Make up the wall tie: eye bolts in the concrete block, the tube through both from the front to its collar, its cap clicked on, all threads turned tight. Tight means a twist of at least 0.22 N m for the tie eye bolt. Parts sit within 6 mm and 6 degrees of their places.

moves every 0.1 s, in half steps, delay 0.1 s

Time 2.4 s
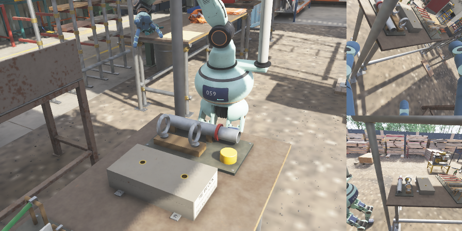C527 R463586625510544411403484481142t500418647i571541647m429541647e522510651

hold
B499501503
B497505511
B494510522
B491514533
B488518543
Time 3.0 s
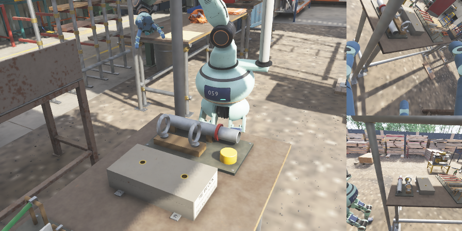C527 R467586620514544411404484477142t500418647i571541647m429541647e524510650

B485522552
B482525560
B480528566
B479530572
B478532577
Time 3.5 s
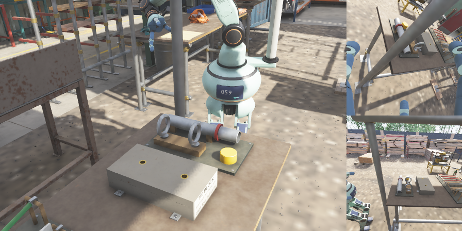C527 R493586603536544417413484454142t500418647i571541647m429541647e542510645

B477532578
B476532579
B476532579
B477532576
B479530572
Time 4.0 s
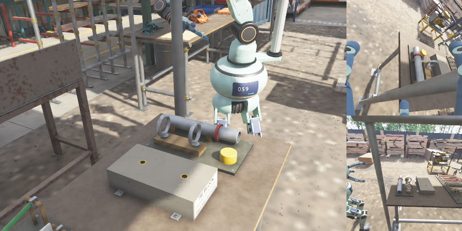C527 R529586591558544431430484430142t500418647i571541647m429541647e563510645

B481527565
B483524557
B486521550
B489517541
B491513531
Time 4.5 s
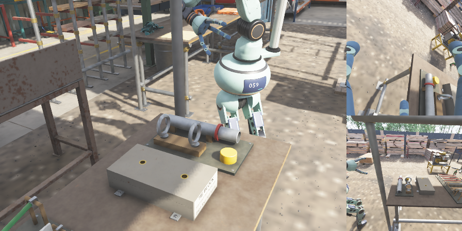C527 R555586589571544445446484417142t500418647i571541647m429541647e577510649

B494508520
B498504509
B501502501
B504502496
B507505492
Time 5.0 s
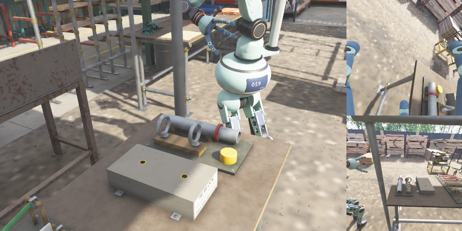C527 R560586589573543447449484416142t500418647i571541647m429541647e580510650

B510508489
B512510486
B515512483
B519514480
B522516477
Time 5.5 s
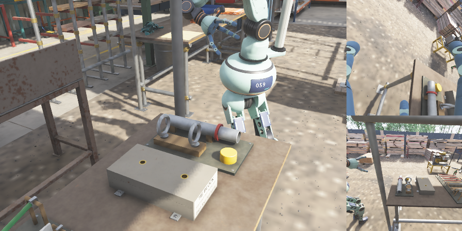C527 R562586588570543444445484418142t500418647i571541647m429541647e585510648

B524518473
B527519470
B530521468
B532523465
B535525462
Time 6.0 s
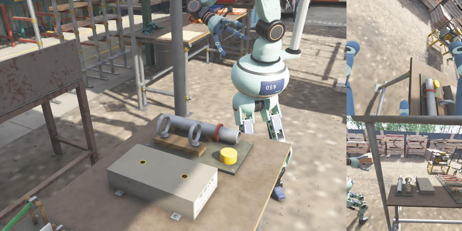C527 R568586583564543436436484425142t500418647i571541647m429541647e596510641

B538527459
B539528458
B541529455
B544530452
B546532450
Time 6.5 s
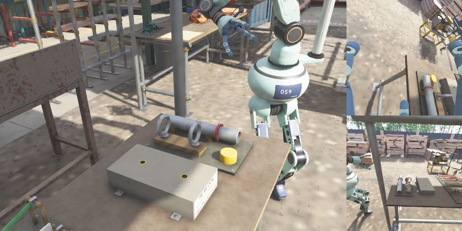C527 R577586576551543426423484438142t500418647i571541647m429541647e616510626

B548533449
B549534448
B549534447
B551535445
B552536444
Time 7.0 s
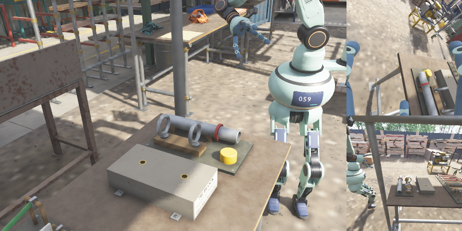C527 R584586566537543418414484452142t500418647i571541647m429541647e630510611

B554537442
B554537442
B554537441
B554537441
B556538440
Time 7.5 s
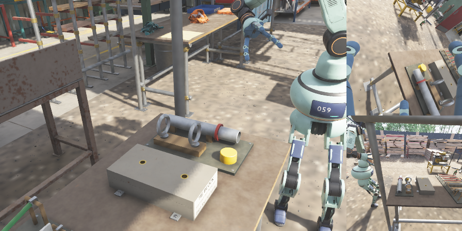C527 R591586553516543411405484475142t500418647i571541647m429541647e647510583

B555537441
B554537443
B554537443
B552536443
B552536443
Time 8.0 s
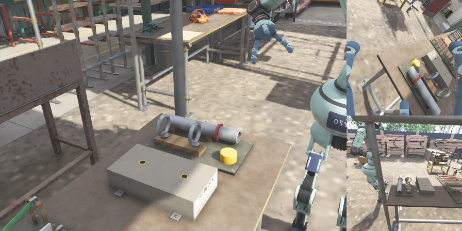C527 R594586538497543410401484496142t500418647i571541647m429541647e655510555

B552536444
B551535446
B550534447
B548533448
B546532450
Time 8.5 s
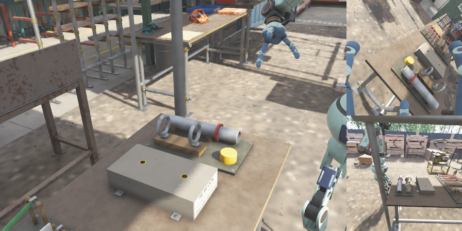C527 R593586526480543412402484515142t500418647i571541647m429541647e657510534

B543531453
B543530454
B541529455
B538527458
B535525462
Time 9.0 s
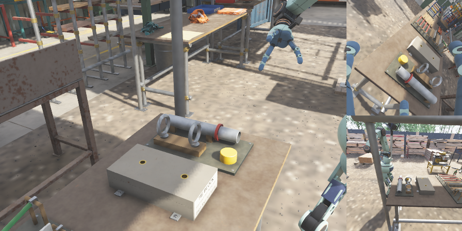C527 R591586515465544417406484532142t500418647i571541647m429541647e655510511

B533523465
B531522466
B528520469
B525519472
B523517475
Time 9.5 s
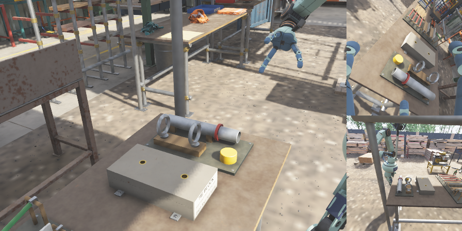C527 R588586506454544423412484544142t500418647i571541647m429541647e651510492

B520514478
B517512481
B513510485
B511509488
B508506491
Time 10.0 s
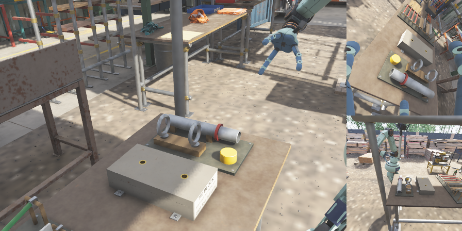C527 R586586503449544426415484550142t500418647i571541647m429541647e648510484

B505504495
hold
hold
hold
R486508492511508488500t500512500i490494500m510494500
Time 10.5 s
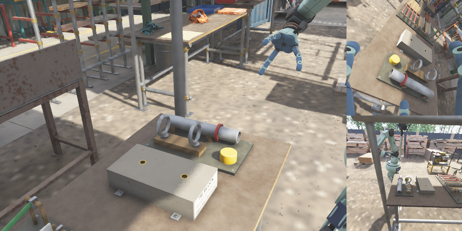C527 R586586502448544427415484551142t500418647i571541647m429541647e647510483

R471518481525518477500
R462526474530524471500t500511500i491495500m509495500
R458530473533530470500t500507499i491495499m509495499
R453532473534534473500t500506500i491495500m509495500
R451534470533536478500t500505500i491495500m509495500
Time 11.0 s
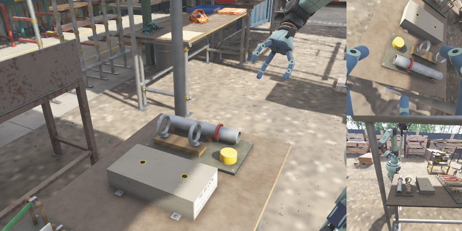C527 R577593497448570451424488564116t500433647i557533647m443533647e650506468

R445540467535538483500t500506500i496498500m504498500
R442542465534540489500t500507500i496498500m504498500
R436546463532544497500t500499500i496498500m504498500
R432550461529546505500t500507501i484490499m516490499
R431554460527546513500t500502500i500499500m501500500
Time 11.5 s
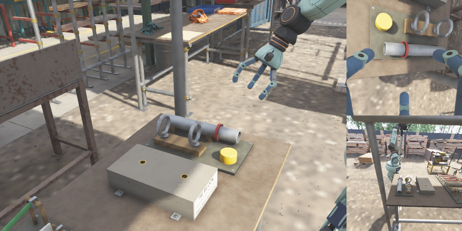C527 R559606488444583499455470584096t500440647i546527647m454527647e655503454

R434554462524544518500t500508500i494497500m506497500
R444548466520536521500t500500499i507504500m493504500
R447540468516528525500i505503500
R447534468513522530500m494503500
R444544468512524535500
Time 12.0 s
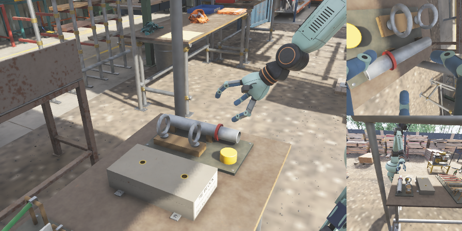C527 R544617480434569530489452587095t500444647i548527647m453527647e643507452

R435556465514526545500
R429560464510522554500
R429562467508514558500
R438558483505508547500
R449554501504504530500
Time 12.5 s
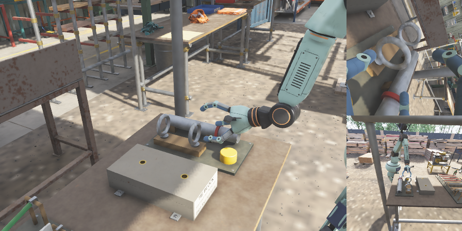C527 R525632471418530549530450581098t500443646i549528647m451528647e606532443

R469536510501500514500
hold
R499504502
hold
hold
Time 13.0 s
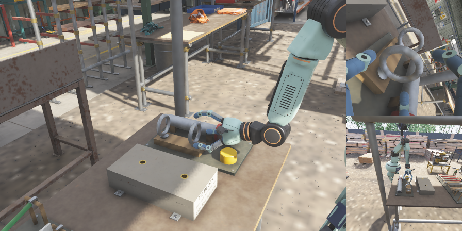C527 R521636472416524549533452581098t500443646i549528647m451528647e601539443

hold
R490510510
R477520517
R468522521
R463516520t500507500i495497500m505497500
R462512522t500513500i490494500m510494500
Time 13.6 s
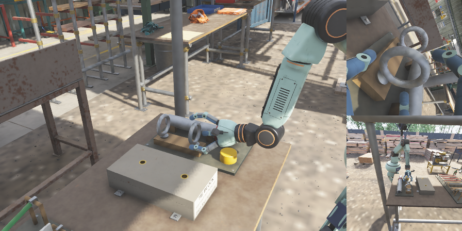C527 R516639475416524549533452581098t500443646i549528647m451528647e598542445

R464510523t500512500
R465510521t500510500i490495500m510494500
R469510519t500503500i495497499m505497499
R481506512t500503500i496498500m504498500
Rt500505499i494496499m506497499
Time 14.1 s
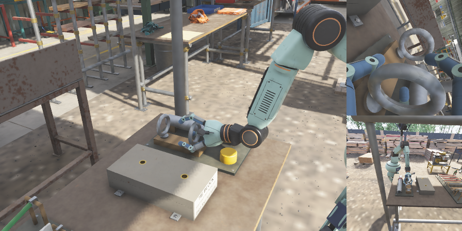C527 R506642481416524549533452581070t500458647i537522647m463521647e594548449

R500500500t500511498i487493497m513493497
Rt500503500i496498500m504498500
Rt500507499i492495498m509495498
Rt500507501i495497501m505497501
Rt500510501i492495501m508495501
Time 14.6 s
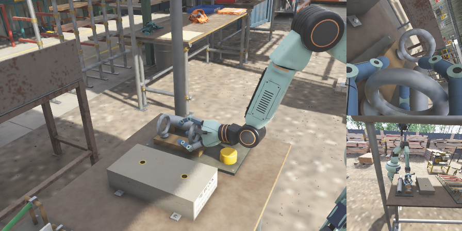C527 R505643481416524549533452581048t500467645i527516645m473516645e593548449

Rt500510501i499499502m507496502
Rt500511501i504503501m509495501
Rt500501499i498499499m503498499
Rt500504497i487492495m507496496
Rt500507495i480488492m511493493
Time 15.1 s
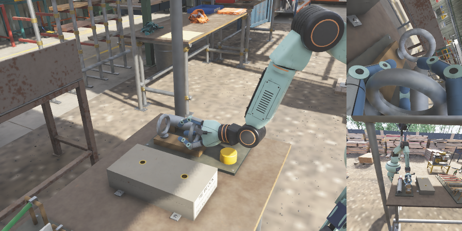C527 R505643481416524549533452581035t500476647i525515646m481512647e593548449

Rt500508496i485491494m509495495
Rt500508497i491495497m509496496
Rt500508498m509496497
Rt500508497i493496498m511495496
Ri492495497
Rm510495496
R500498500t500506498
R500480500
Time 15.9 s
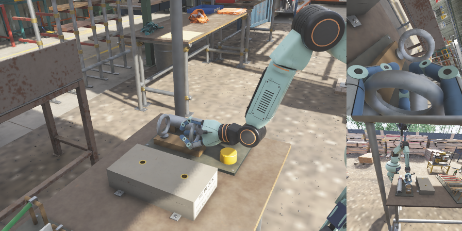C527 R506642481416524549533452581018t500483642i515508642m486508642e594548449

R498456499t500503500i495497499m507496498
R496430495t500505499i494497498m509496497
R488420489t500506498i493496498
R466434471m510495496
R444456452499502497500
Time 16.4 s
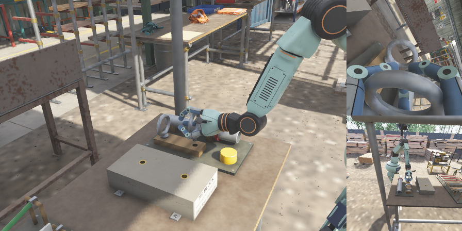C527 R503628480416524549533452581018t500482643i514508642m485508642e600538448

R432480441
R429496439498502499500
R431502440498502499500
R432500441499502497500
R444500449
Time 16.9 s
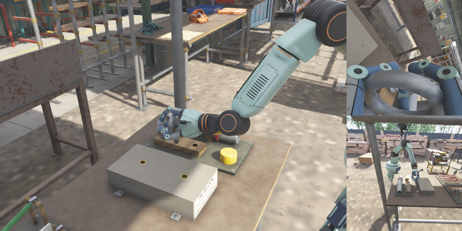C527 R487624465418525551535452580018t500482643i514508642m485507642e597544441

R458500460
R478500478
hold
hold
R502498501498500499500
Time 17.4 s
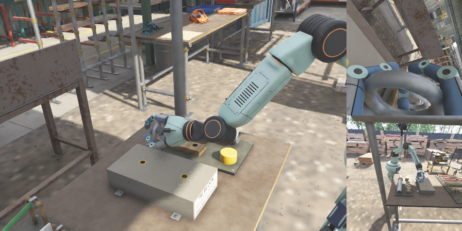C527 R478625457418526551535451580018t500482643i514508642m485507642e593551437

hold
hold
R488500493
R476500486
R462500478501500498500
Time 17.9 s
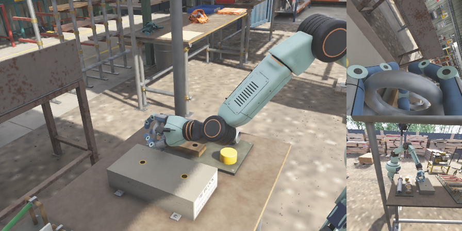C527 R476625456418526551535452580018t500482643i514508642m485507642e592553436

R455498474
R456498472502500501500
R459498474
R468498479
R477498487
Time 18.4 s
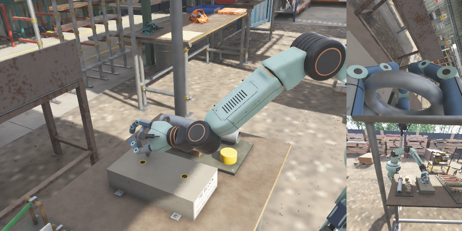C527 R465625449418525552535451579018t500482643i514507642m485507642e588565433

R488502493
R497510498
R501512498
R503514499
R502516501
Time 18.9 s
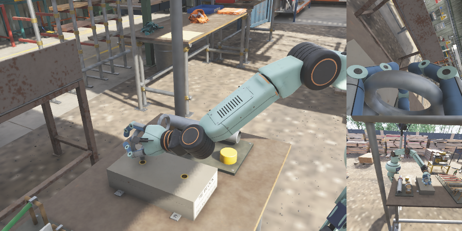C527 R462626448418525552535451580018t500482643i514507642m485507642e587568433

R500516500
R500514500
R501512498
R502508501501500498500
hold
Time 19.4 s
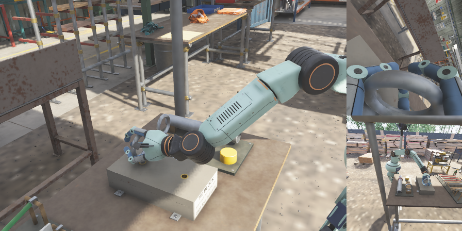C527 R462631448418525552535451580018t500482643i514507642m485507642e586571432

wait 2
Rt499505499i496497499m507497498
Rt500502499i499499499m503499499
Rt500499500i501501500m499501500
Rt500497500i502502500m498502500
Rt500496500i504502500m497502500
Rt500481502i519511503m483511502
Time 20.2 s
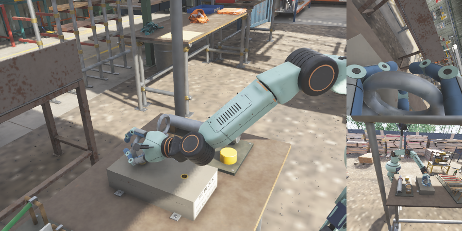C527 R462631448418525552535450579024t500478643i516509642m482508643e586571432

Rt500468503i533519503m470519503
Rt500466501i525515503
Rt500485501i514508501m486509501
R498502499t500499500
Rm501500501
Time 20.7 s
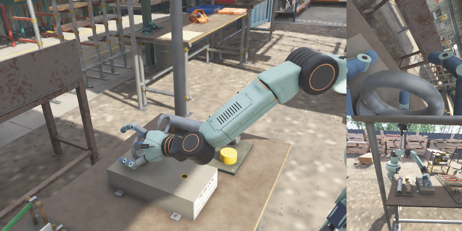C527 R463631448418526552535450579090t500444646i544525646m454526646e586571433

hold
hold
R524492486t500495500i505503500m496503500
R549484470
R571474464
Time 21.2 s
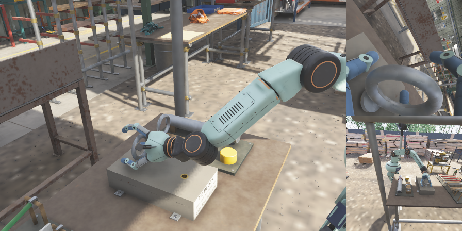C527 R468630445418526551534450580094t500445646i548527646m453528647e589565431

R579478478502500501500m498501500
R570490526503500499500
R555502577504498498500
R547508603
R545510602
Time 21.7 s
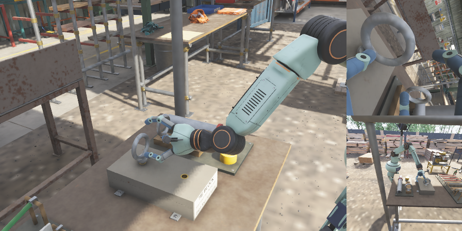C527 R485628455417525550533448579098t500443646i549528646m451529647e595549436

R546508600498500499500
R545510599497498498500
R540514599494500499500
R532518597493502501500
R510526575
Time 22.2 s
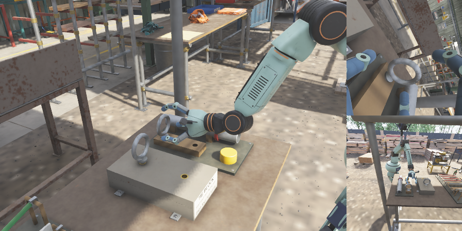C527 R495631482417527549532451581098t500443646i549528646m451529647e597543450

R489532547498500499500
R485522522
R494506506
R500500500
hold
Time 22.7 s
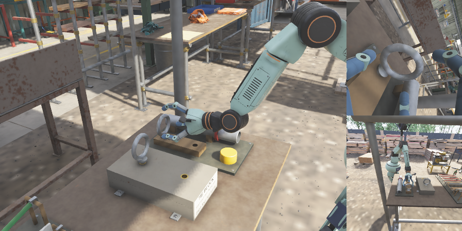C527 R493636489417528549532452582098t500443646i549528646m451529647e594547454

R497502501
R486510508
R473520515
R466520520
R463516520t500507501i494497501m505497500
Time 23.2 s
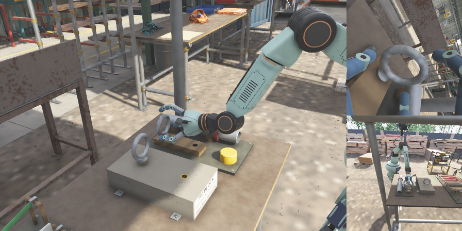C527 R488639492417528549532452582098t500443646i549528646m451529647e591552455

R462514522t500513501i489494501m510494500
R462514522t500512500i489494500m510494500
R462512522t500510500i491495500m510494500
R468510521t500503499i495497499m505497499
R480506511t500503500i497498500m504498500
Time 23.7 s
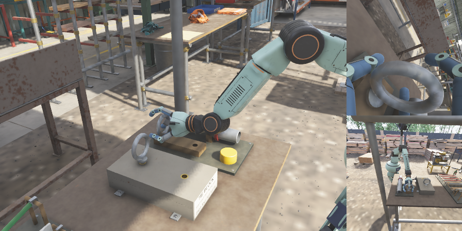C527 R478642497417528549532452582069t500457647i537521647m463522647e588560459

Rt500506499i493496499m507496499
Rt500501500i499500500m501500500
Rt500505499i493496499m506496499
Rt500504500i497498500m503498500
Rt500511500i490494500m510494500
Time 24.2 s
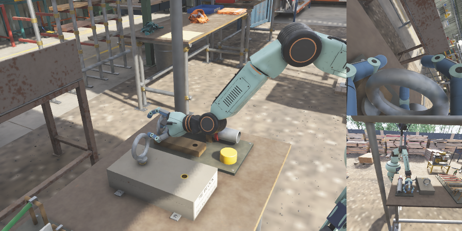C527 R477643498417528549532452582057t500463646i531518646m469518646e587561459

Rt500510501i491495501m509495501
Rt500511501i491495501m509495501
Rt500511500i501501500m510494500
Rt500502500i500500499m508495500
Rt500505497i491494496m507496496
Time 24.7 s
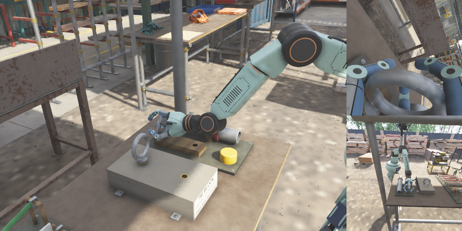C527 R477643498417528549532452582036t500476647i525515647m480513647e587561459

Rt500508496i482489493m510493494
Rt500509496i484491494m509494494
Ri491495497m507497497
Rt500507498m509497497
Rt500508497i494497498m510496496
Rt500509497i492496497m512494495
Rt500508497
R500498500
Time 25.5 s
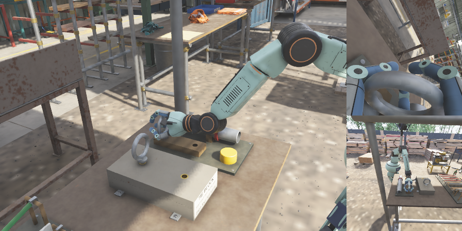C527 R477642498417527549532452582019t500482643i514508642m485508643e587561459

R500476500t500506498m510495496
R501448498t500504499i495497499m508496498
R507420488t500506498i494497498m510496496
R516414472m511495496
R529438445i493497498
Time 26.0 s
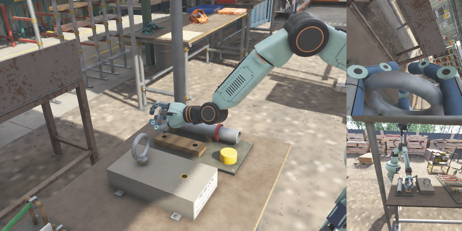C527 R479628495417527549532452582018t500482643i514507642m485508643e592550457

R541466420
R548488408498502499500
R549498406
R549502406499502497500
R548500408
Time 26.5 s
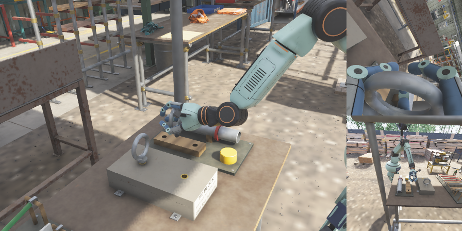C527 R491624474417528549532452582018t500482643i514507642m485508643e598541447

R549500406501502498500
R550502404500504500500
R548502403
R548502408499502497500
R542502418
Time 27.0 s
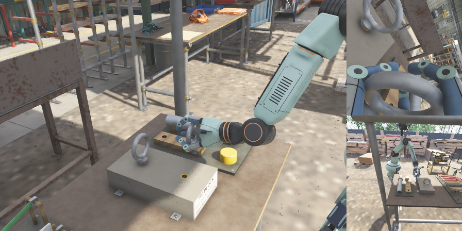C527 R506625446418528550533452581018t500482643i514507642m485508643e605537431

R535500435
R518500464
R506500490
hold
hold
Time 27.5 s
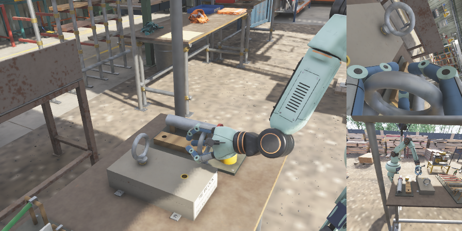C527 R510625438419529551533452581018t500482643i513507642m485508643e607536426

R488500493
R474500485
R461500480501502498500
R452502475
R453502473500500500500
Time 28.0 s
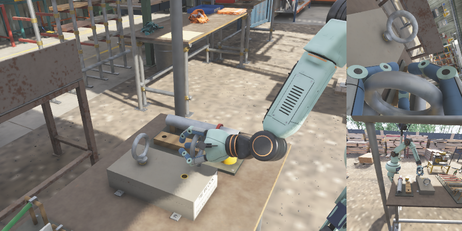C527 R504625434419529552534451580018t500482643i513507642m485508643e605539424

R458500476502498501500
R469498482
R476500489t500507497i494497498m510495496
R488504493
R497508498
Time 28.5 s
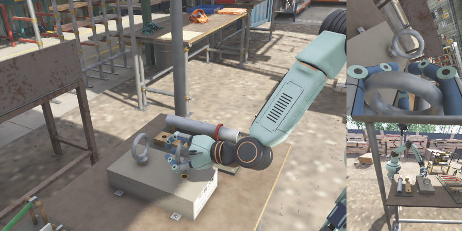C527 R495626429419528552534450580018t500482642i514507642m484508642e601546422

R500512500
R502514501
R502516501
R502516501
R500516500
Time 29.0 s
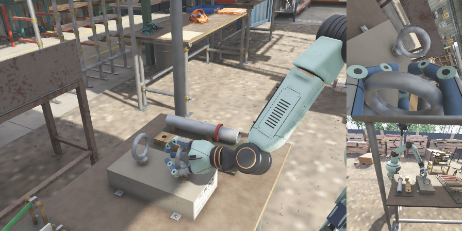C527 R495630429419527551534450580017t500483642i514507642m485507642e600549421

R502516501
R502508501
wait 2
R500498500
hold
R500500500500500500500
hold
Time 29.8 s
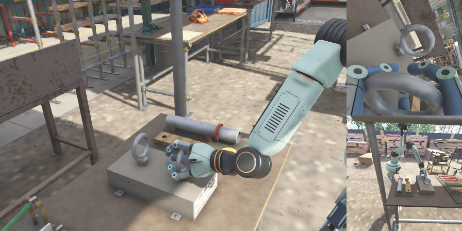C527 R495632429419527552534451580017t500483642i513507642m485507642e599551421

Rt500504499i497498499m506497498
Rt500501500i499500500m501499500
Rt500498500i501501500m498501500
Rt500496500i503502500m497501500
Rt500491501i509505501m493504501
Rt500474503i525514503m478513503
Rt500464503i534520502m469519502
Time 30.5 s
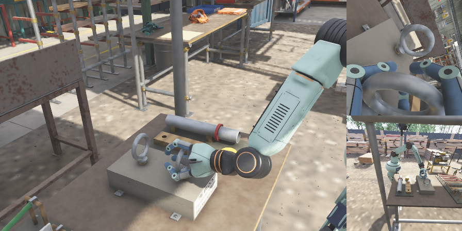C527 R495632429419527552534451580027t500477643i517510643m481510643e599551421

Rt500476502i526515502m479514502
Rt500491501i511506501m490507501
Rt500501501i501500501m499501501
hold
Rt500501500i498499500
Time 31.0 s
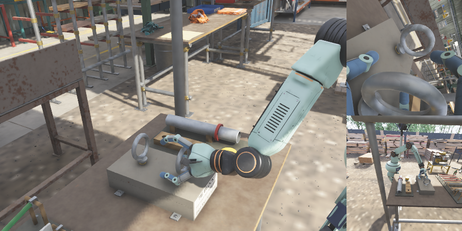C527 R495632429419527552534451580087t500448647i545526646m455526647e599551421

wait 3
R521492487501500498500t500494500i506503500m494503500
R544484472
R561476461500494496500
R563472467499486490500t500498500
R544474488495474481500
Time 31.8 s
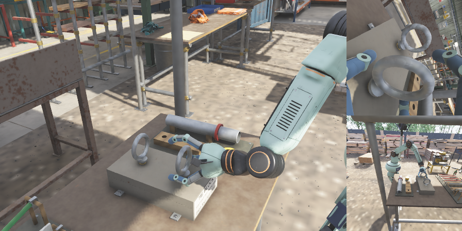C527 R505628423418529549530450581099t500443646i550528646m450528647e606541419

R520480509490464473500
R508482523490458469500
R503484527491456467500
R500484528494456467500
R500484528497454466500
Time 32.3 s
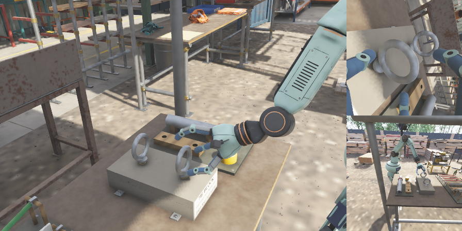C527 R509624425417553516486453587100t500442647i550529646m450529647e616524435

R499484527500456468500
R499482527504456468500
R500484525509458468500
R499488522511462469500
R497490521515466469500
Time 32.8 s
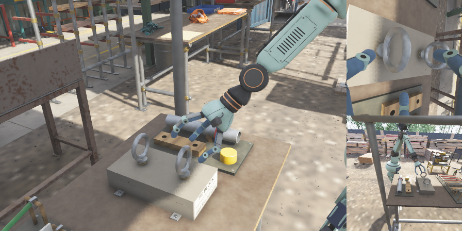C527 R509620431433574490445459572100t500442647i550529646m450529647e619520444

R498492520519466471500
R499496518520468472500
R497500517522470473500
R497514517521474475500
R498530512519482479500
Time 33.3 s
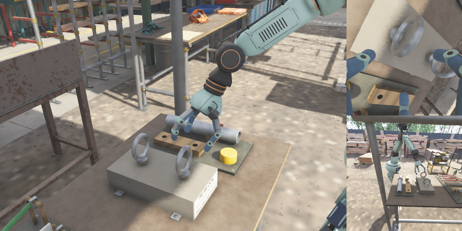C527 R509619437461591490415468541100t500442647i550529646m450529647e611526447

R499544506511490488500
R500550500
R503550499
R501542498
R498522499
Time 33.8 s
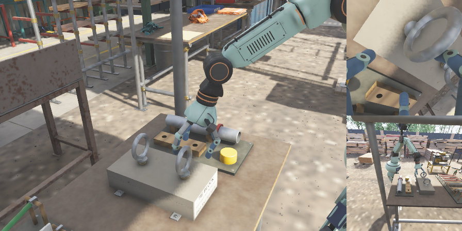C527 R509631438468595494410472533100t500442647i550529646m450529647e606532446

R500508500
hold
hold
R520500509
R541500512
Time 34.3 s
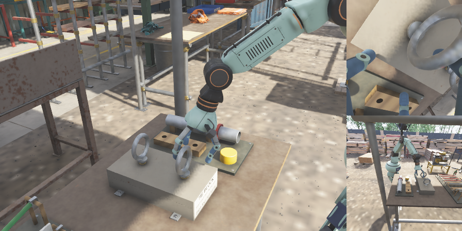C527 R510633438468595494410472533100t500442647i550529646m450529647e605532446

R557498493
R561498466
R535500439
R498500427
R457500446i502498500
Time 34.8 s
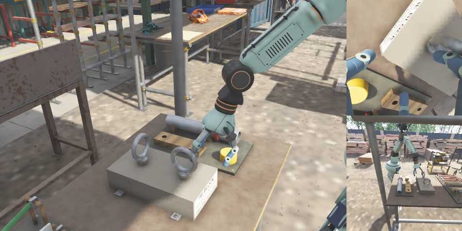C527 R521633431468594494410472533099t500442647i548530647m450529647e613525444

R433500476i503499500
R433500517
R452500551i503502500
R491500568i502504500
R529500567
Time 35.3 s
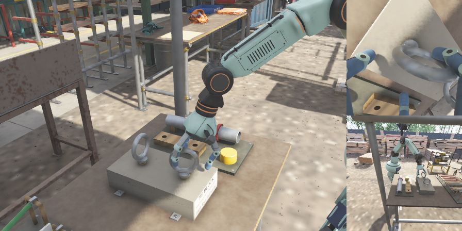C527 R508633432468595494410472533101t500442647i553527646m450529647e605534443

R562500537i497502501
R574500499i496500501
R559500458i496497501
R527500433
R481502432i500496500
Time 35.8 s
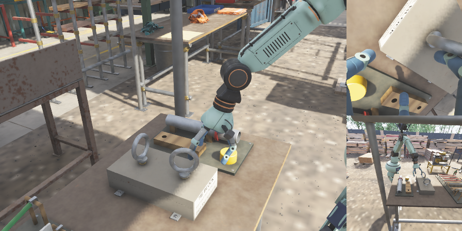C527 R522633432468594494410472534099t500442647i548531647m450529647e613525444

R445500450i502497499
R432502491i504499499
R437500531i504501499
R468500560i504503499
R503500571i502504500
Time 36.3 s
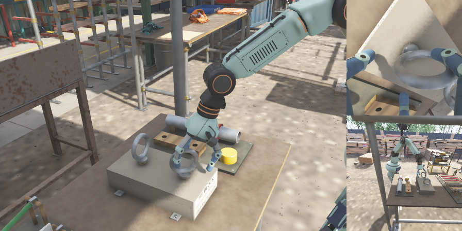C527 R508633432468595494410472533100t500442647i553526646m450529647e605534444

R543498554i499504500
R569498524i497502500
R569500480i497499500
R549500447i497497501
R509502432i499496501
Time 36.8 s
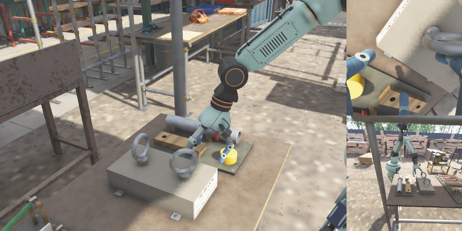C527 R521633434468594494410472533100t500442647i549532646m450529647e613525445

R468500436i501496501
R439500465
R429502503i504500500
R447502544i503502499
R476500569i502503499
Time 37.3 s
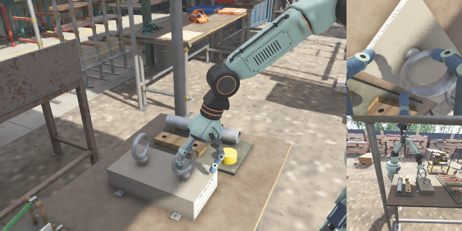C527 R510633428468595494410472533099t500442647i550525647m450529647e606532441

R521498565i500504500
R557498546i498503500
R571500508
R565500470i497498500
R533500438
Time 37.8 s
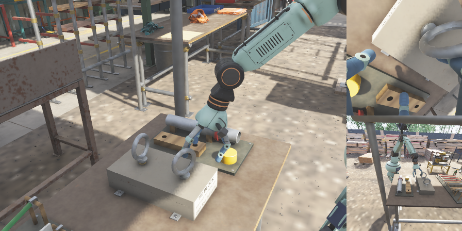C527 R520633437468594494410472534101t500442647i550532646m450529647e612526446

R495500428i499496501
R456502445
R431502476i503498500
R434500520
R455500555i503502500
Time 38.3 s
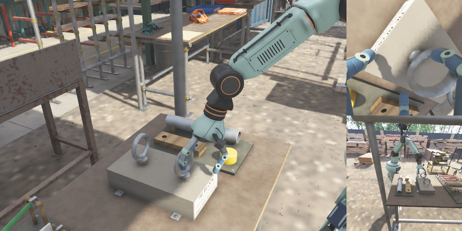C527 R510633427468595494410472533098t500442647i550525647m450529647e606533442

R495500569i502504500
R531500563
R547498538i497502500
R550500510
R543502490i496496500
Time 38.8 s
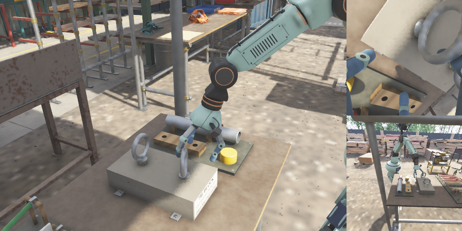C527 R514633440468594494410471533104t500442647i553536646m450529647e608530447

R538502482i495494501
R529502486i496488502
Ri497483502
Ri498479503
Ri499477503
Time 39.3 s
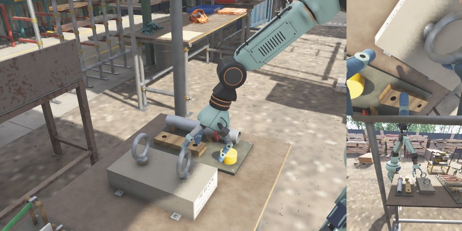C527 R518633438468594493411472536105t500442647i547545644m450529647e611526446

Ri499475502
R515504490i500474502
Ri500474502
R516506488i501472501
Ri502471501
R515506490i502469501
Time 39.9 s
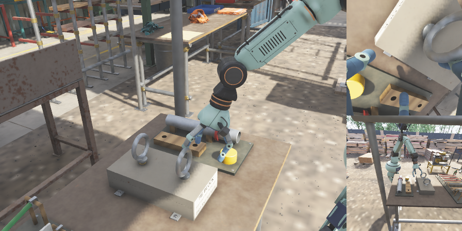C527 R519632438467594493411472537103t500442647i546542645m450529647e612526446

Ri502468501
R512506491i503467500
R493502501i503466500
R475494511i503466499
R472464512i503469498
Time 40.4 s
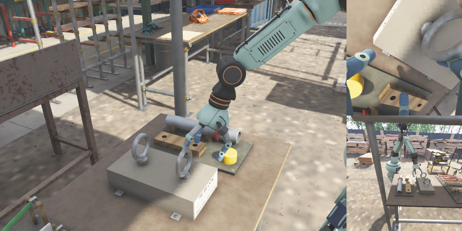C527 R517632439468594493411472537100t500442647i547533646m450529647e611527447

R473436510i503477497
R456430516504494500500i504485497
R433448529i504496498
R411472539503500499500i500516502
R404490544i499523502
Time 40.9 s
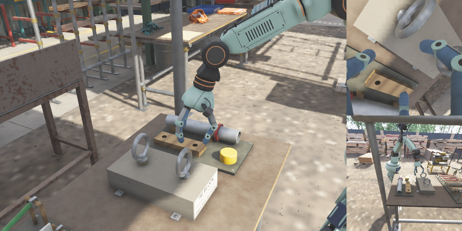C527 R503618445469595495410472533096t500442647i552504644m450529647e603534450

R404498544502500504500i499521502
R407500541504500509500i500511500
R421516533503500511500i500506500
R438536527503500511500
R466550515
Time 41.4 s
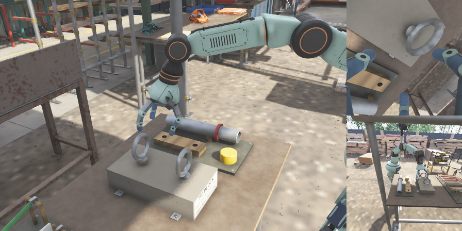C527 R479620456465594497411468533100t500442647i550528647m450529647e587561456

R488556505
R498552499
R499544497
R500526500
R500510500
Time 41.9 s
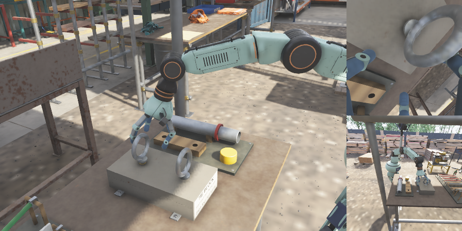C527 R476632457463593497412466533100t500442647i550529647m450529647e586565456

hold
R500500500
hold
R503500502
R523498508
R545496510
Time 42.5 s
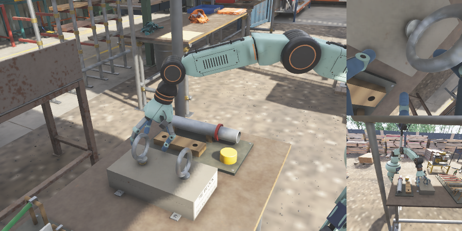C527 R477634457463593497412466533100t500442647i550529647m450529647e587561456

R562496492
R564498465
R536500437i501497500
R499500426i502497500
R458502444i503497500
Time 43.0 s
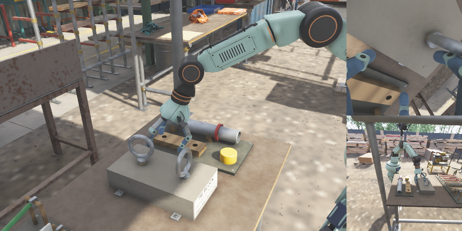C527 R489633452462593497412465533099t500442647i548530647m450529647e594546452

R432500475
R432502519i503500500
R451502553i502502500
R491500568i502504500
R530500565
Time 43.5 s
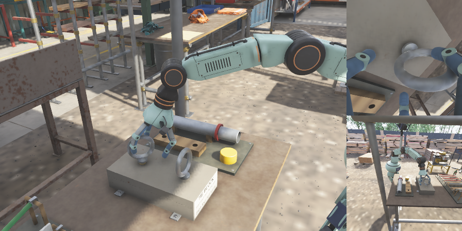C527 R476633451463593497412466532101t500442647i553526647m450529647e586566454

R561498539i496502500
R575500501i495498501
R559500458i496497501
R530500432i498496500
R486502432
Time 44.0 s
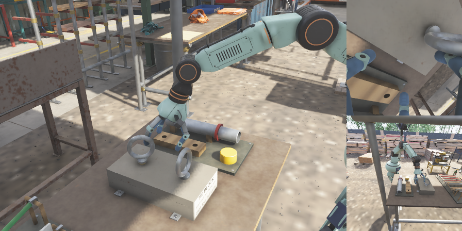C527 R489633453463593497412466533099t500442647i549531647m450529647e594547452

R447500451i502498500
R430502490
R437502531i503501500
R468500560i502502500
R502498573i502504500
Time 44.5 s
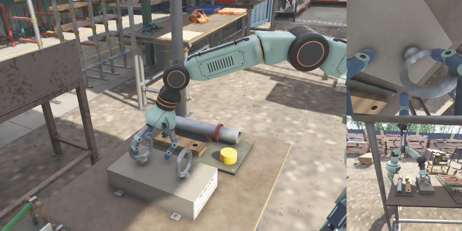C527 R477633447463593497412466532098t500442647i550525647m450529647e586564451

R539496557
R567498527499500502500i495500500
R572498483
R553498447i497497500
R511500428i499496500
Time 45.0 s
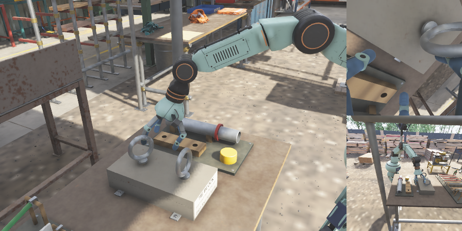C527 R488633455462593497412465533100t500442647i549531646m450529647e594547453

R470500435i501497500
R439502465i503498500
R427500502i504500500
R446502543
R477500568i503503500
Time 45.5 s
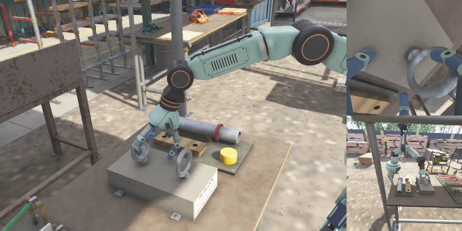C527 R477633446463593497412466532098t500442647i550526646m450529647e586564451

R517498567i500504500
R551498552
R570498510i495500501
R570498471i496497501
R537498438i497496501
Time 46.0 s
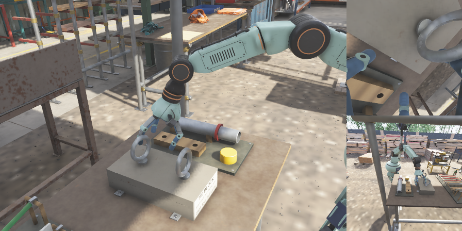C527 R486633457462593497412465533101t500442647i551533646m450529647e593548454

R498498427i499496501
R457500446i502497500
R433502476i503498500
R435502518i504500500
R451502553i503502499
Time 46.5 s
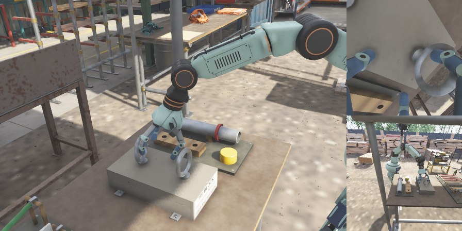C527 R481633444463593497412466532098t500442647i548526647m450529647e589556449

R490498570i502504499
R529498567
R546496540i497502500
R549498512i496499501
R544500491i495495501
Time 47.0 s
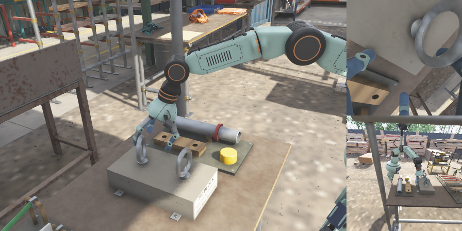C527 R481633458462593497412465533105t500442647i554536645m450529647e590554456

R538502485i494489502
R529502486i495483502
Ri497479503
Ri498476503
Ri499475502
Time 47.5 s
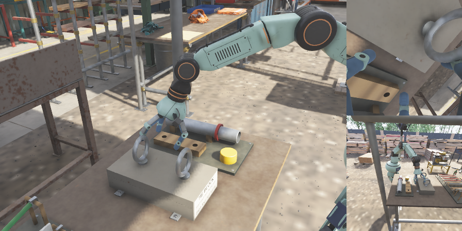C527 R486632458462593497413466536104t500442647i547544645m450529647e593549455

Ri500473502
Ri501473501
R507506492t500504500i499477501m505498500
R487502502t500511500i495481501m510495500
R470492513i495483501m510495500
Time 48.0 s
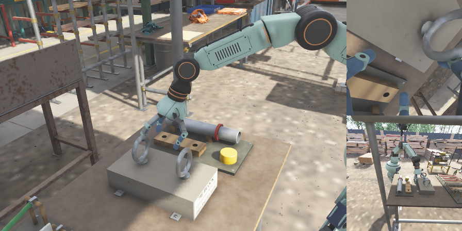C527 R486632458462592497413465536101t500443647i546540646m450528647e593549455

R473458515503496499500i499490501m504498500
R492426514499502502500t500503500i497495500m503498500
R531434522492518507500t500502500i495497500m505497500
R567466531486536513500t500501500i497498500m502499500
R585490537483544518500t500506499i493496499m507496499
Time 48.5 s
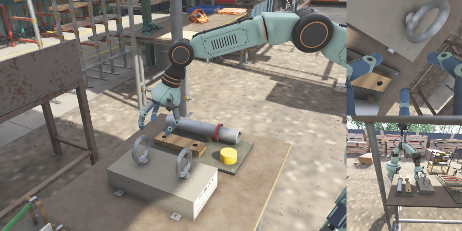C527 R486620463459591497417465544076t500454647i540523647m461523647e598541458

R585504537484544521500t500499500i501500500m499500500
R586510535487546523500t500499500m498501500
R586512535489546524500
R584512534491544525500
R584512534492546526500
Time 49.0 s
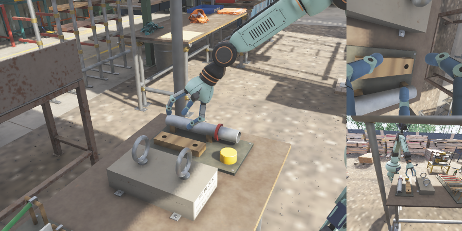C527 R508620474440580506453459578075t500454646i540523647m461523647e618521457

R584512534494544527500
R581512535496540528500
R582514538500538528500
R582514538502538529500
R579522536503536527500
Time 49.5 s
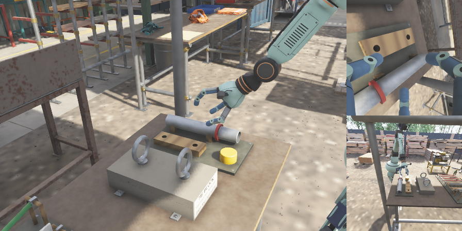C527 R528623483428565525493457590076t500454646i540523647m460523647e626515455

R573530533506534526500
R548542521504522516500
R520548509503508506500
R503536502
hold
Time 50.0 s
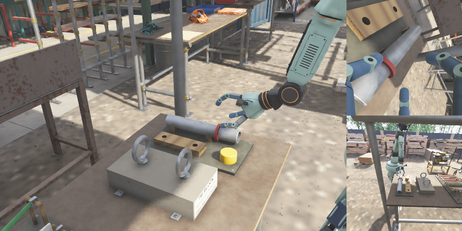C527 R543631490425550544522457587076t500454646i540523647m460523647e620519455

hold
hold
R492522502
R485542505
R485550505
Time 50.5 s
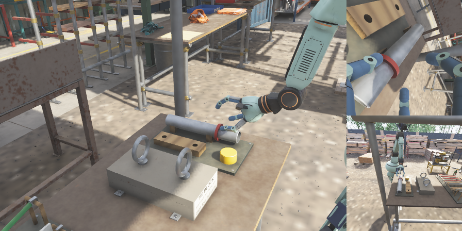C527 R542636490425550544522456587076t500454646i540523647m460523647e614524456

R492544502
R497542501
R500538500
R500526500
hold
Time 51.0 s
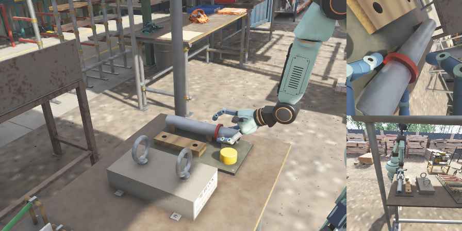C527 R541647491425550544522456587076t500454646i540523647m460523647e606531457

hold
Rt500506500i495497500m505497500
Rt500512500i489494500m510494500
Rt500512500m510494500
Rt500512500i489494500m511494500
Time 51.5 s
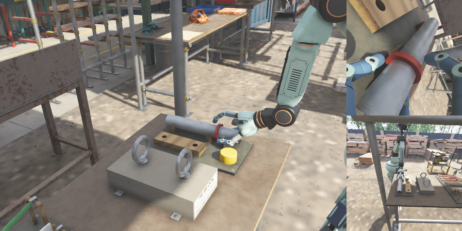C527 R540648491425550544522456587062t500462647i534519647m466520647e605532457

Rt500511500i490494500m511494500
Rt500506498i493496497m507496497
Rt500515494i482490492m517490492
Rt500523489i472484484m528483484
Rt500524489m529483484
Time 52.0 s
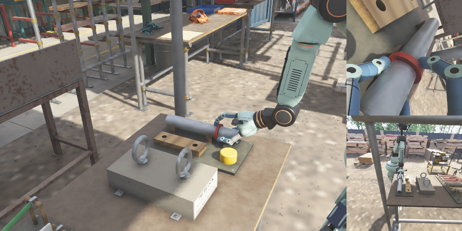C527 R540648491426550544522456587048t500467646i527516646m472516646e605532457

hold
Rt500523490
Rm529482484
hold
R500494500
R500472500
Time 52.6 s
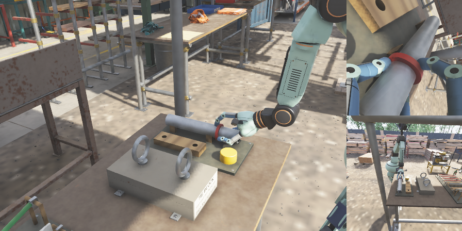C527 R540648491426550544522456587047t500468646i526515645m472516646e605532457

R500444496
R508426474501500503500
R517424450
R523448423
R529474404500500500500
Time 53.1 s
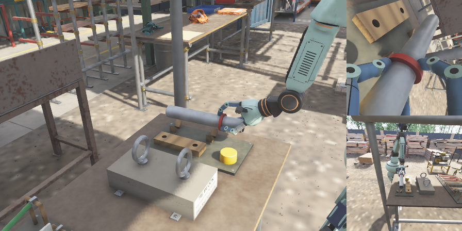C527 R543633484426551544522457587047t500469645i525516645m472517646e617521453

R531488393
R532490396502502501500
R532492396502502501500
R534492393
R533492394502500501500t500522491i476484487m529481483
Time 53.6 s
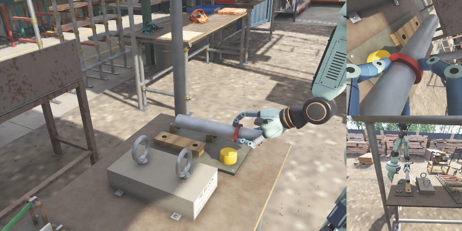C527 R552630456427552545523457587047t500469645i525516645m472517646e626516438

R534492395
R534494395500500500500
R534494395
R539496396
R541496397
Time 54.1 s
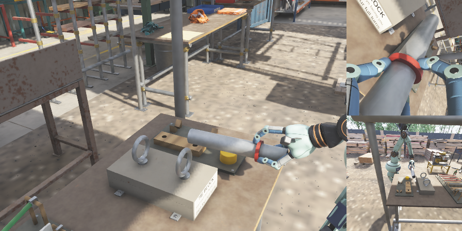C527 R564629425428554545522457587047t500468645i526515645m472516646e634516423

R536498396
R527502396
R499502396
R472502404i475486487m528480483
R458502421
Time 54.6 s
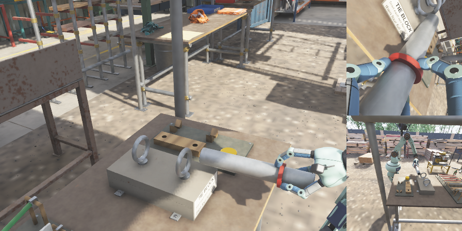C527 R568629400429554545522457587047t500468645i526515645m472516646e636520412

R461502443
R476500470501500503500
R492498491
hold
hold
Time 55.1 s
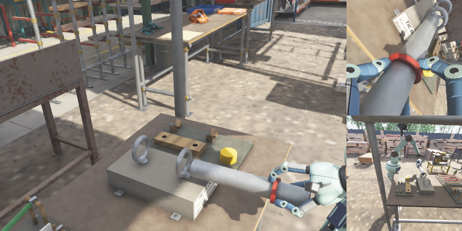C527 R561629389429554545523457587047t500468645i525515645m472516646e633526406

R488498509504502505500
R473500519506504506500
R467500522
R468498521
R464498523502500501500
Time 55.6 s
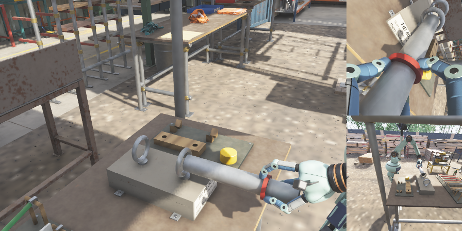C527 R555629394429552547525455586047t500468645i525515645m472516646e629528407

R454498529
R436498539
R422498548t499522491i477486488m529480482
R416498554
R417496552
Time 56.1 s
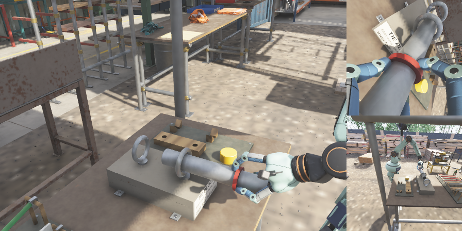C527 R536630405429552548525455586047t500468645i525515645m472516646e621530412

R431496541
R444496533
R451498530
R455498527
R455496527
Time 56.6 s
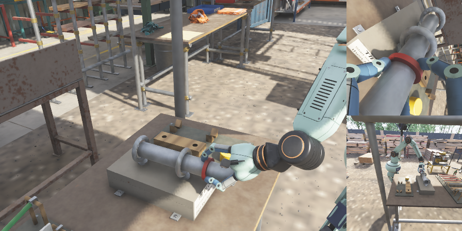C527 R520630414429552548525455586047t500468645i526515645m472516646e614534417

R456496528
R474498517
R492498507
hold
Rt499523491i477487489m529479482
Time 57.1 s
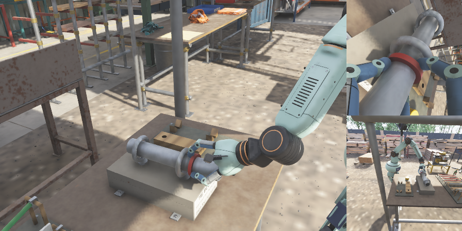C527 R514630418429552548525455586047t500468645i526515645m472516646e611535419

hold
R501498498
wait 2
R501496498
hold
R501498498
hold
R500500500500500500500t500512497i488493496m516488493
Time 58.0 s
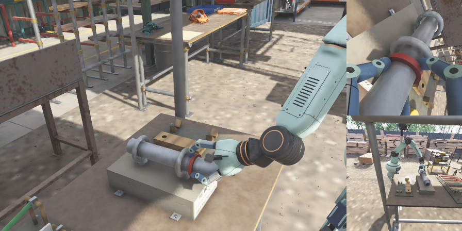C527 R514630418429552548525455586047t500468645i525515646m472516646e611536419

Rt500501500i499500500m501500500
Rt500498500i502501500m498501500
Rt500496500i503502500m496502500
Rt500496500i504502500m496502500
hold
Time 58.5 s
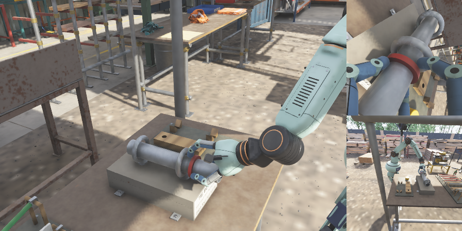C527 R514629418429552547525455586054t500464646i528516646m469517646e611535419

Ri502501500
hold
Ri503502500m499501500
hold
Rt500499500
Ri502501500
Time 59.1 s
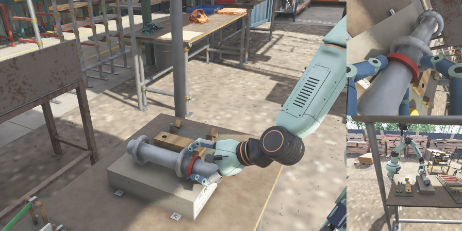C527 R514629418429552548525455586060t500462646i533519646m467519647e611536419

hold
R500492500
R497478501
R492476502
R486486508
R480494511t500500501
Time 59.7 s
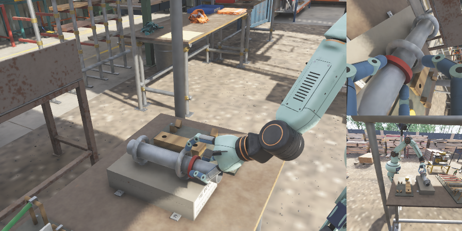C527 R513626418429552548524455586062t500461646i534520646m467519647e612534420

R479498513
R484500512
hold
hold
hold
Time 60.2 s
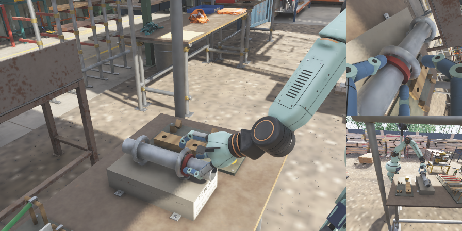C527 R509625420429552548525455586062t500461647i534520646m467519647e610535421

hold
hold
hold
R509480492t500493500i506503500m494504500
R523460488t500491499
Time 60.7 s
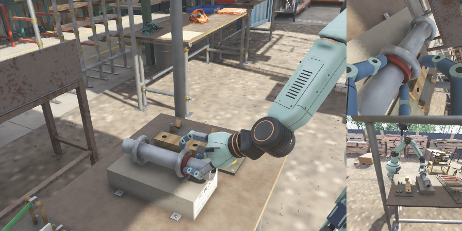C527 R509625420429552548525455586062t500461647i534520646m466519647e610535421

R539446492495492501500t500494499
R547448506486484501500t500498500
R543472529473476499500
R538500547465474494500
R535516557460476489500m499500500
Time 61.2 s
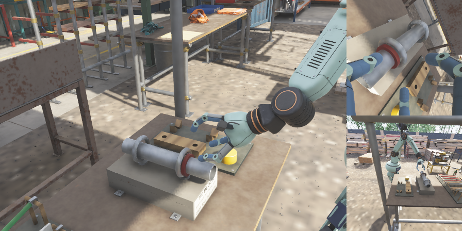C527 R520615422423557530512468594075t500454647i539523646m461523646e623521429

R534522558460480482500
R532524557460486473500
R528522555462488469500
R523518545472492472500
R520516537483496474500
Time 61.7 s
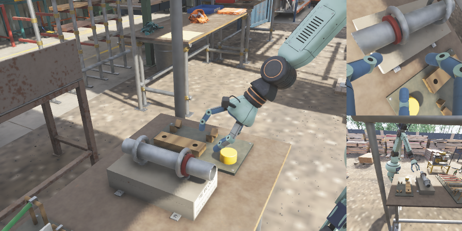C527 R528621437437577493494504600076t500454647i539523646m460523646e630513446

R520518534488498472500
R518516538490500469500
R519518543492500461500
R523522548499500453500
R525526549505500450500
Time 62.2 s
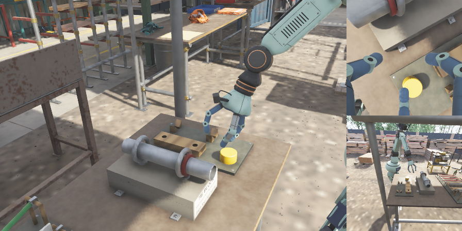C527 R534626448466593486496513599076t500454647i539523646m460523646e625516452

R525530549513502450500
R526538547520504454500
R525546544520502465500
R521550532511502481500
R517542519
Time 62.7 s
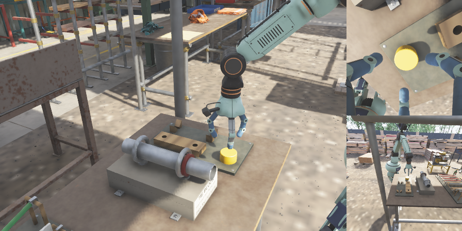C527 R542637460500600499501501600076t500454647i539523646m460523646e613525454

R509522508
hold
hold
R497524498t500502500i498499500m502499500
R495548497t500507499i492495499m508495499
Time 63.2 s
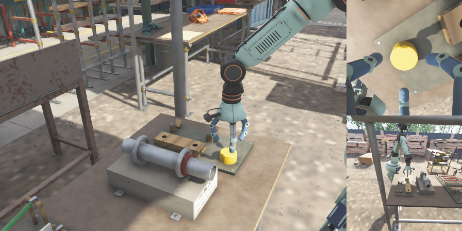C527 R543642461500600500501500600075t500454647i539523646m460523646e611526454

R496556495t500504500i496498500m504498500
R499548497t500501500i501501500m500501500
R500528500t500498501
Rt500498500
R500500500
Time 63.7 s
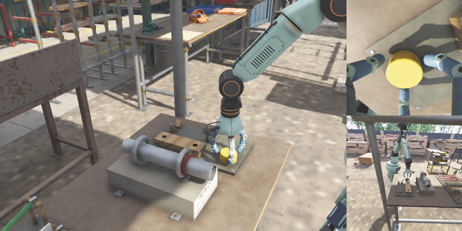C527 R542652461500600500501500600070t500457647i537522646m463522646e606531455

Rt500507499i495497500m505497500
Rt500512500i490494501m510494501
Rt500512500m510494500
Rt500510500i490494500m509494500
Rt500506498i492495497m508495497
Rt500515494i480488491m520488491
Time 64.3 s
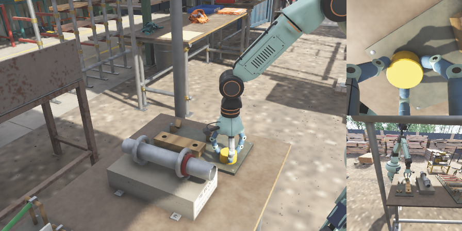C527 R542652461500600500501500600053t500467647i530518647m470518647e606531455

Rt500524490i470482484m530482484
Rt500525489i470483484m530483484
Rt500524490
hold
hold
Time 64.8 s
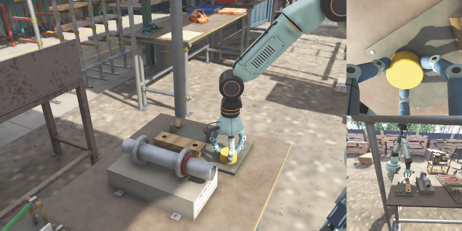C527 R542652461500600500501500600050t500468646i529517646m471517646e606531455

hold
hold
R499500502
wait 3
R500472500
R500446496501500503500
R500440479496502519500
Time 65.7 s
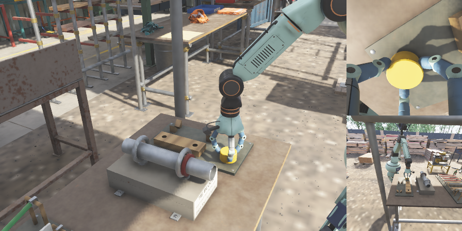C527 R542648461499600500501500600050t500468646i529517646m471517646e609528454

R501452462491504536500
R504466449492504546500
R502480444496504548500
R501490441502506549500
R501492438506506550500
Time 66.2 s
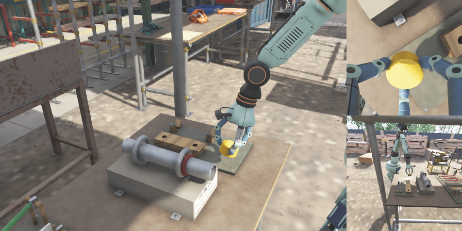C527 R541638449464593495504506600050t500468646i529517646m471517646e624516449

R500492436513502549500
R499492437520502546500
R498492439526504543500
R497492441530502540500
R498494443534502538500
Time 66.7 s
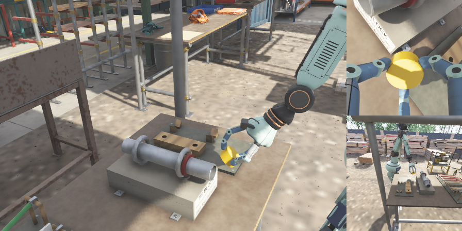C527 R541635433429569511507492599050t500468646i529517646m471517646e626517436

R497494445535504536500
R497494448536506534500m530484485
R496494450537508535500
R497496452537510535500
R495496453536514534500
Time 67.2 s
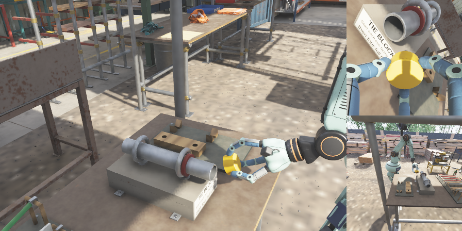C527 R541633419412535533519464591050t500469646i529517646m471517646e618531415

R492498454534516533500
R487500454532518532500
R477506455521514524500
R470510460511508513500
R479506476505504507500
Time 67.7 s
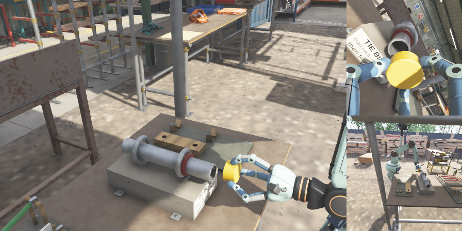C527 R537632407414502550542450575050t500469646i529517646m471517646e612552399

R492502493
hold
hold
R484500507500498500500
R470502515
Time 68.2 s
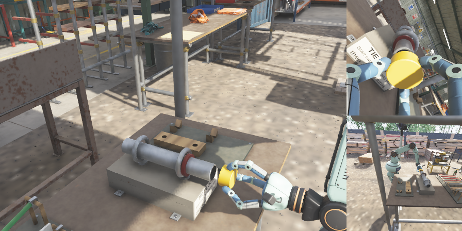C527 R535633405414500551544450574050t500469646i529517646m471517646e611553399

R470502515
R476500514
R479500513500498500500
R478500515
R475500516i470484485
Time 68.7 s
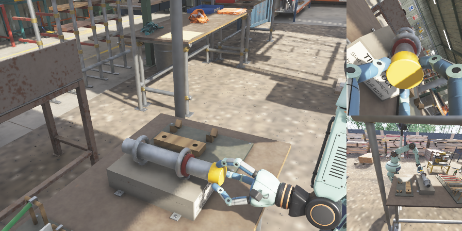C527 R528633409413499550544450575050t500468646i529517646m471517646e607554403

R473500515
R472500516
R476500514
R479500513
hold
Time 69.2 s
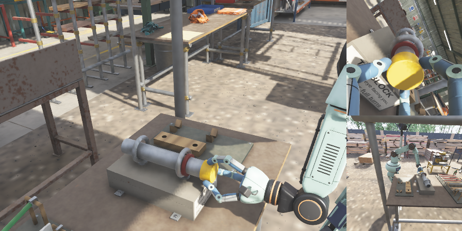C527 R523633412413499550543450575049t500470645i529518646m471518646e605555405

hold
R486500508t500516494i477486490m523486490
R490500506t500506498i492495498m508495498
R494500503t500499500i501500500m499500500
R497500501t500497500i502501500m498501500
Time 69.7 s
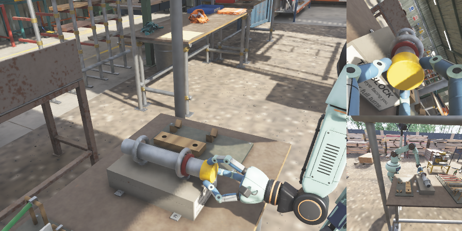C527 R523633412413499550543450575051t500469645i529518646m470518646e605555405

R505498499t500495500i504502500m496502500
R517496491t500481501i514508500m485508500
R539490476498500496500t500478501i517509500m484509500
R554482466493500492500t500484501i513506500m488506500
R549464470488502481500i506502500
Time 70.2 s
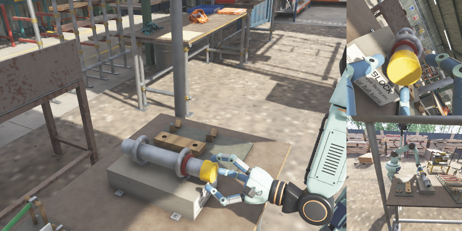C527 R527632409413501550543450575080t500452646i541525646m458524646e608553403

R534448480484502472500
R524440486481500469500
R519442488479500468500
R516442488480502466500
R516444488481502469500
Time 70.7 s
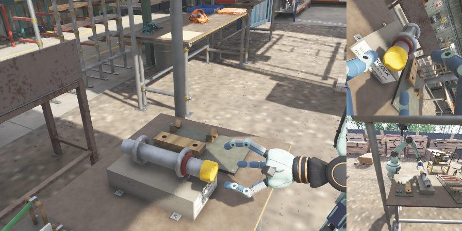C527 R537619403418532547529453583092t500446647i547527646m454527646e625527413

R514452492483500474500
R511460493487500479500
R505478496492500486500
R501494498
hold
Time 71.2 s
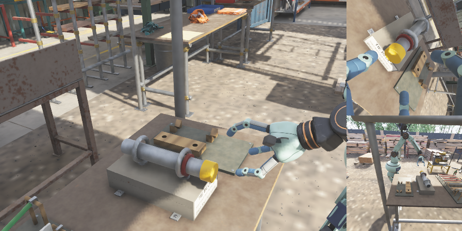C527 R541609401426553542521458588092t500446647i547527646m453527646e632518420

hold
hold
hold
hold
hold
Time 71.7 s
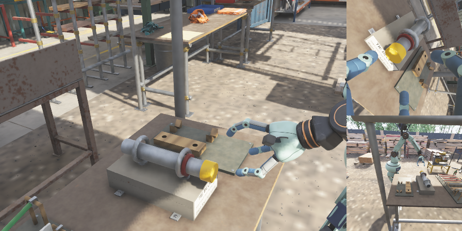C527 R541609401427553542521458588092t500446647i547527646m453527646e632518420

hold
hold
hold
hold
hold
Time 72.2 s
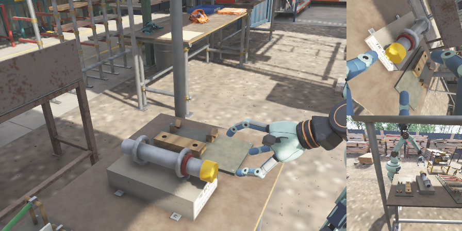C527 R541609401427553542521458588092t500446647i547527646m453527646e632518420

done
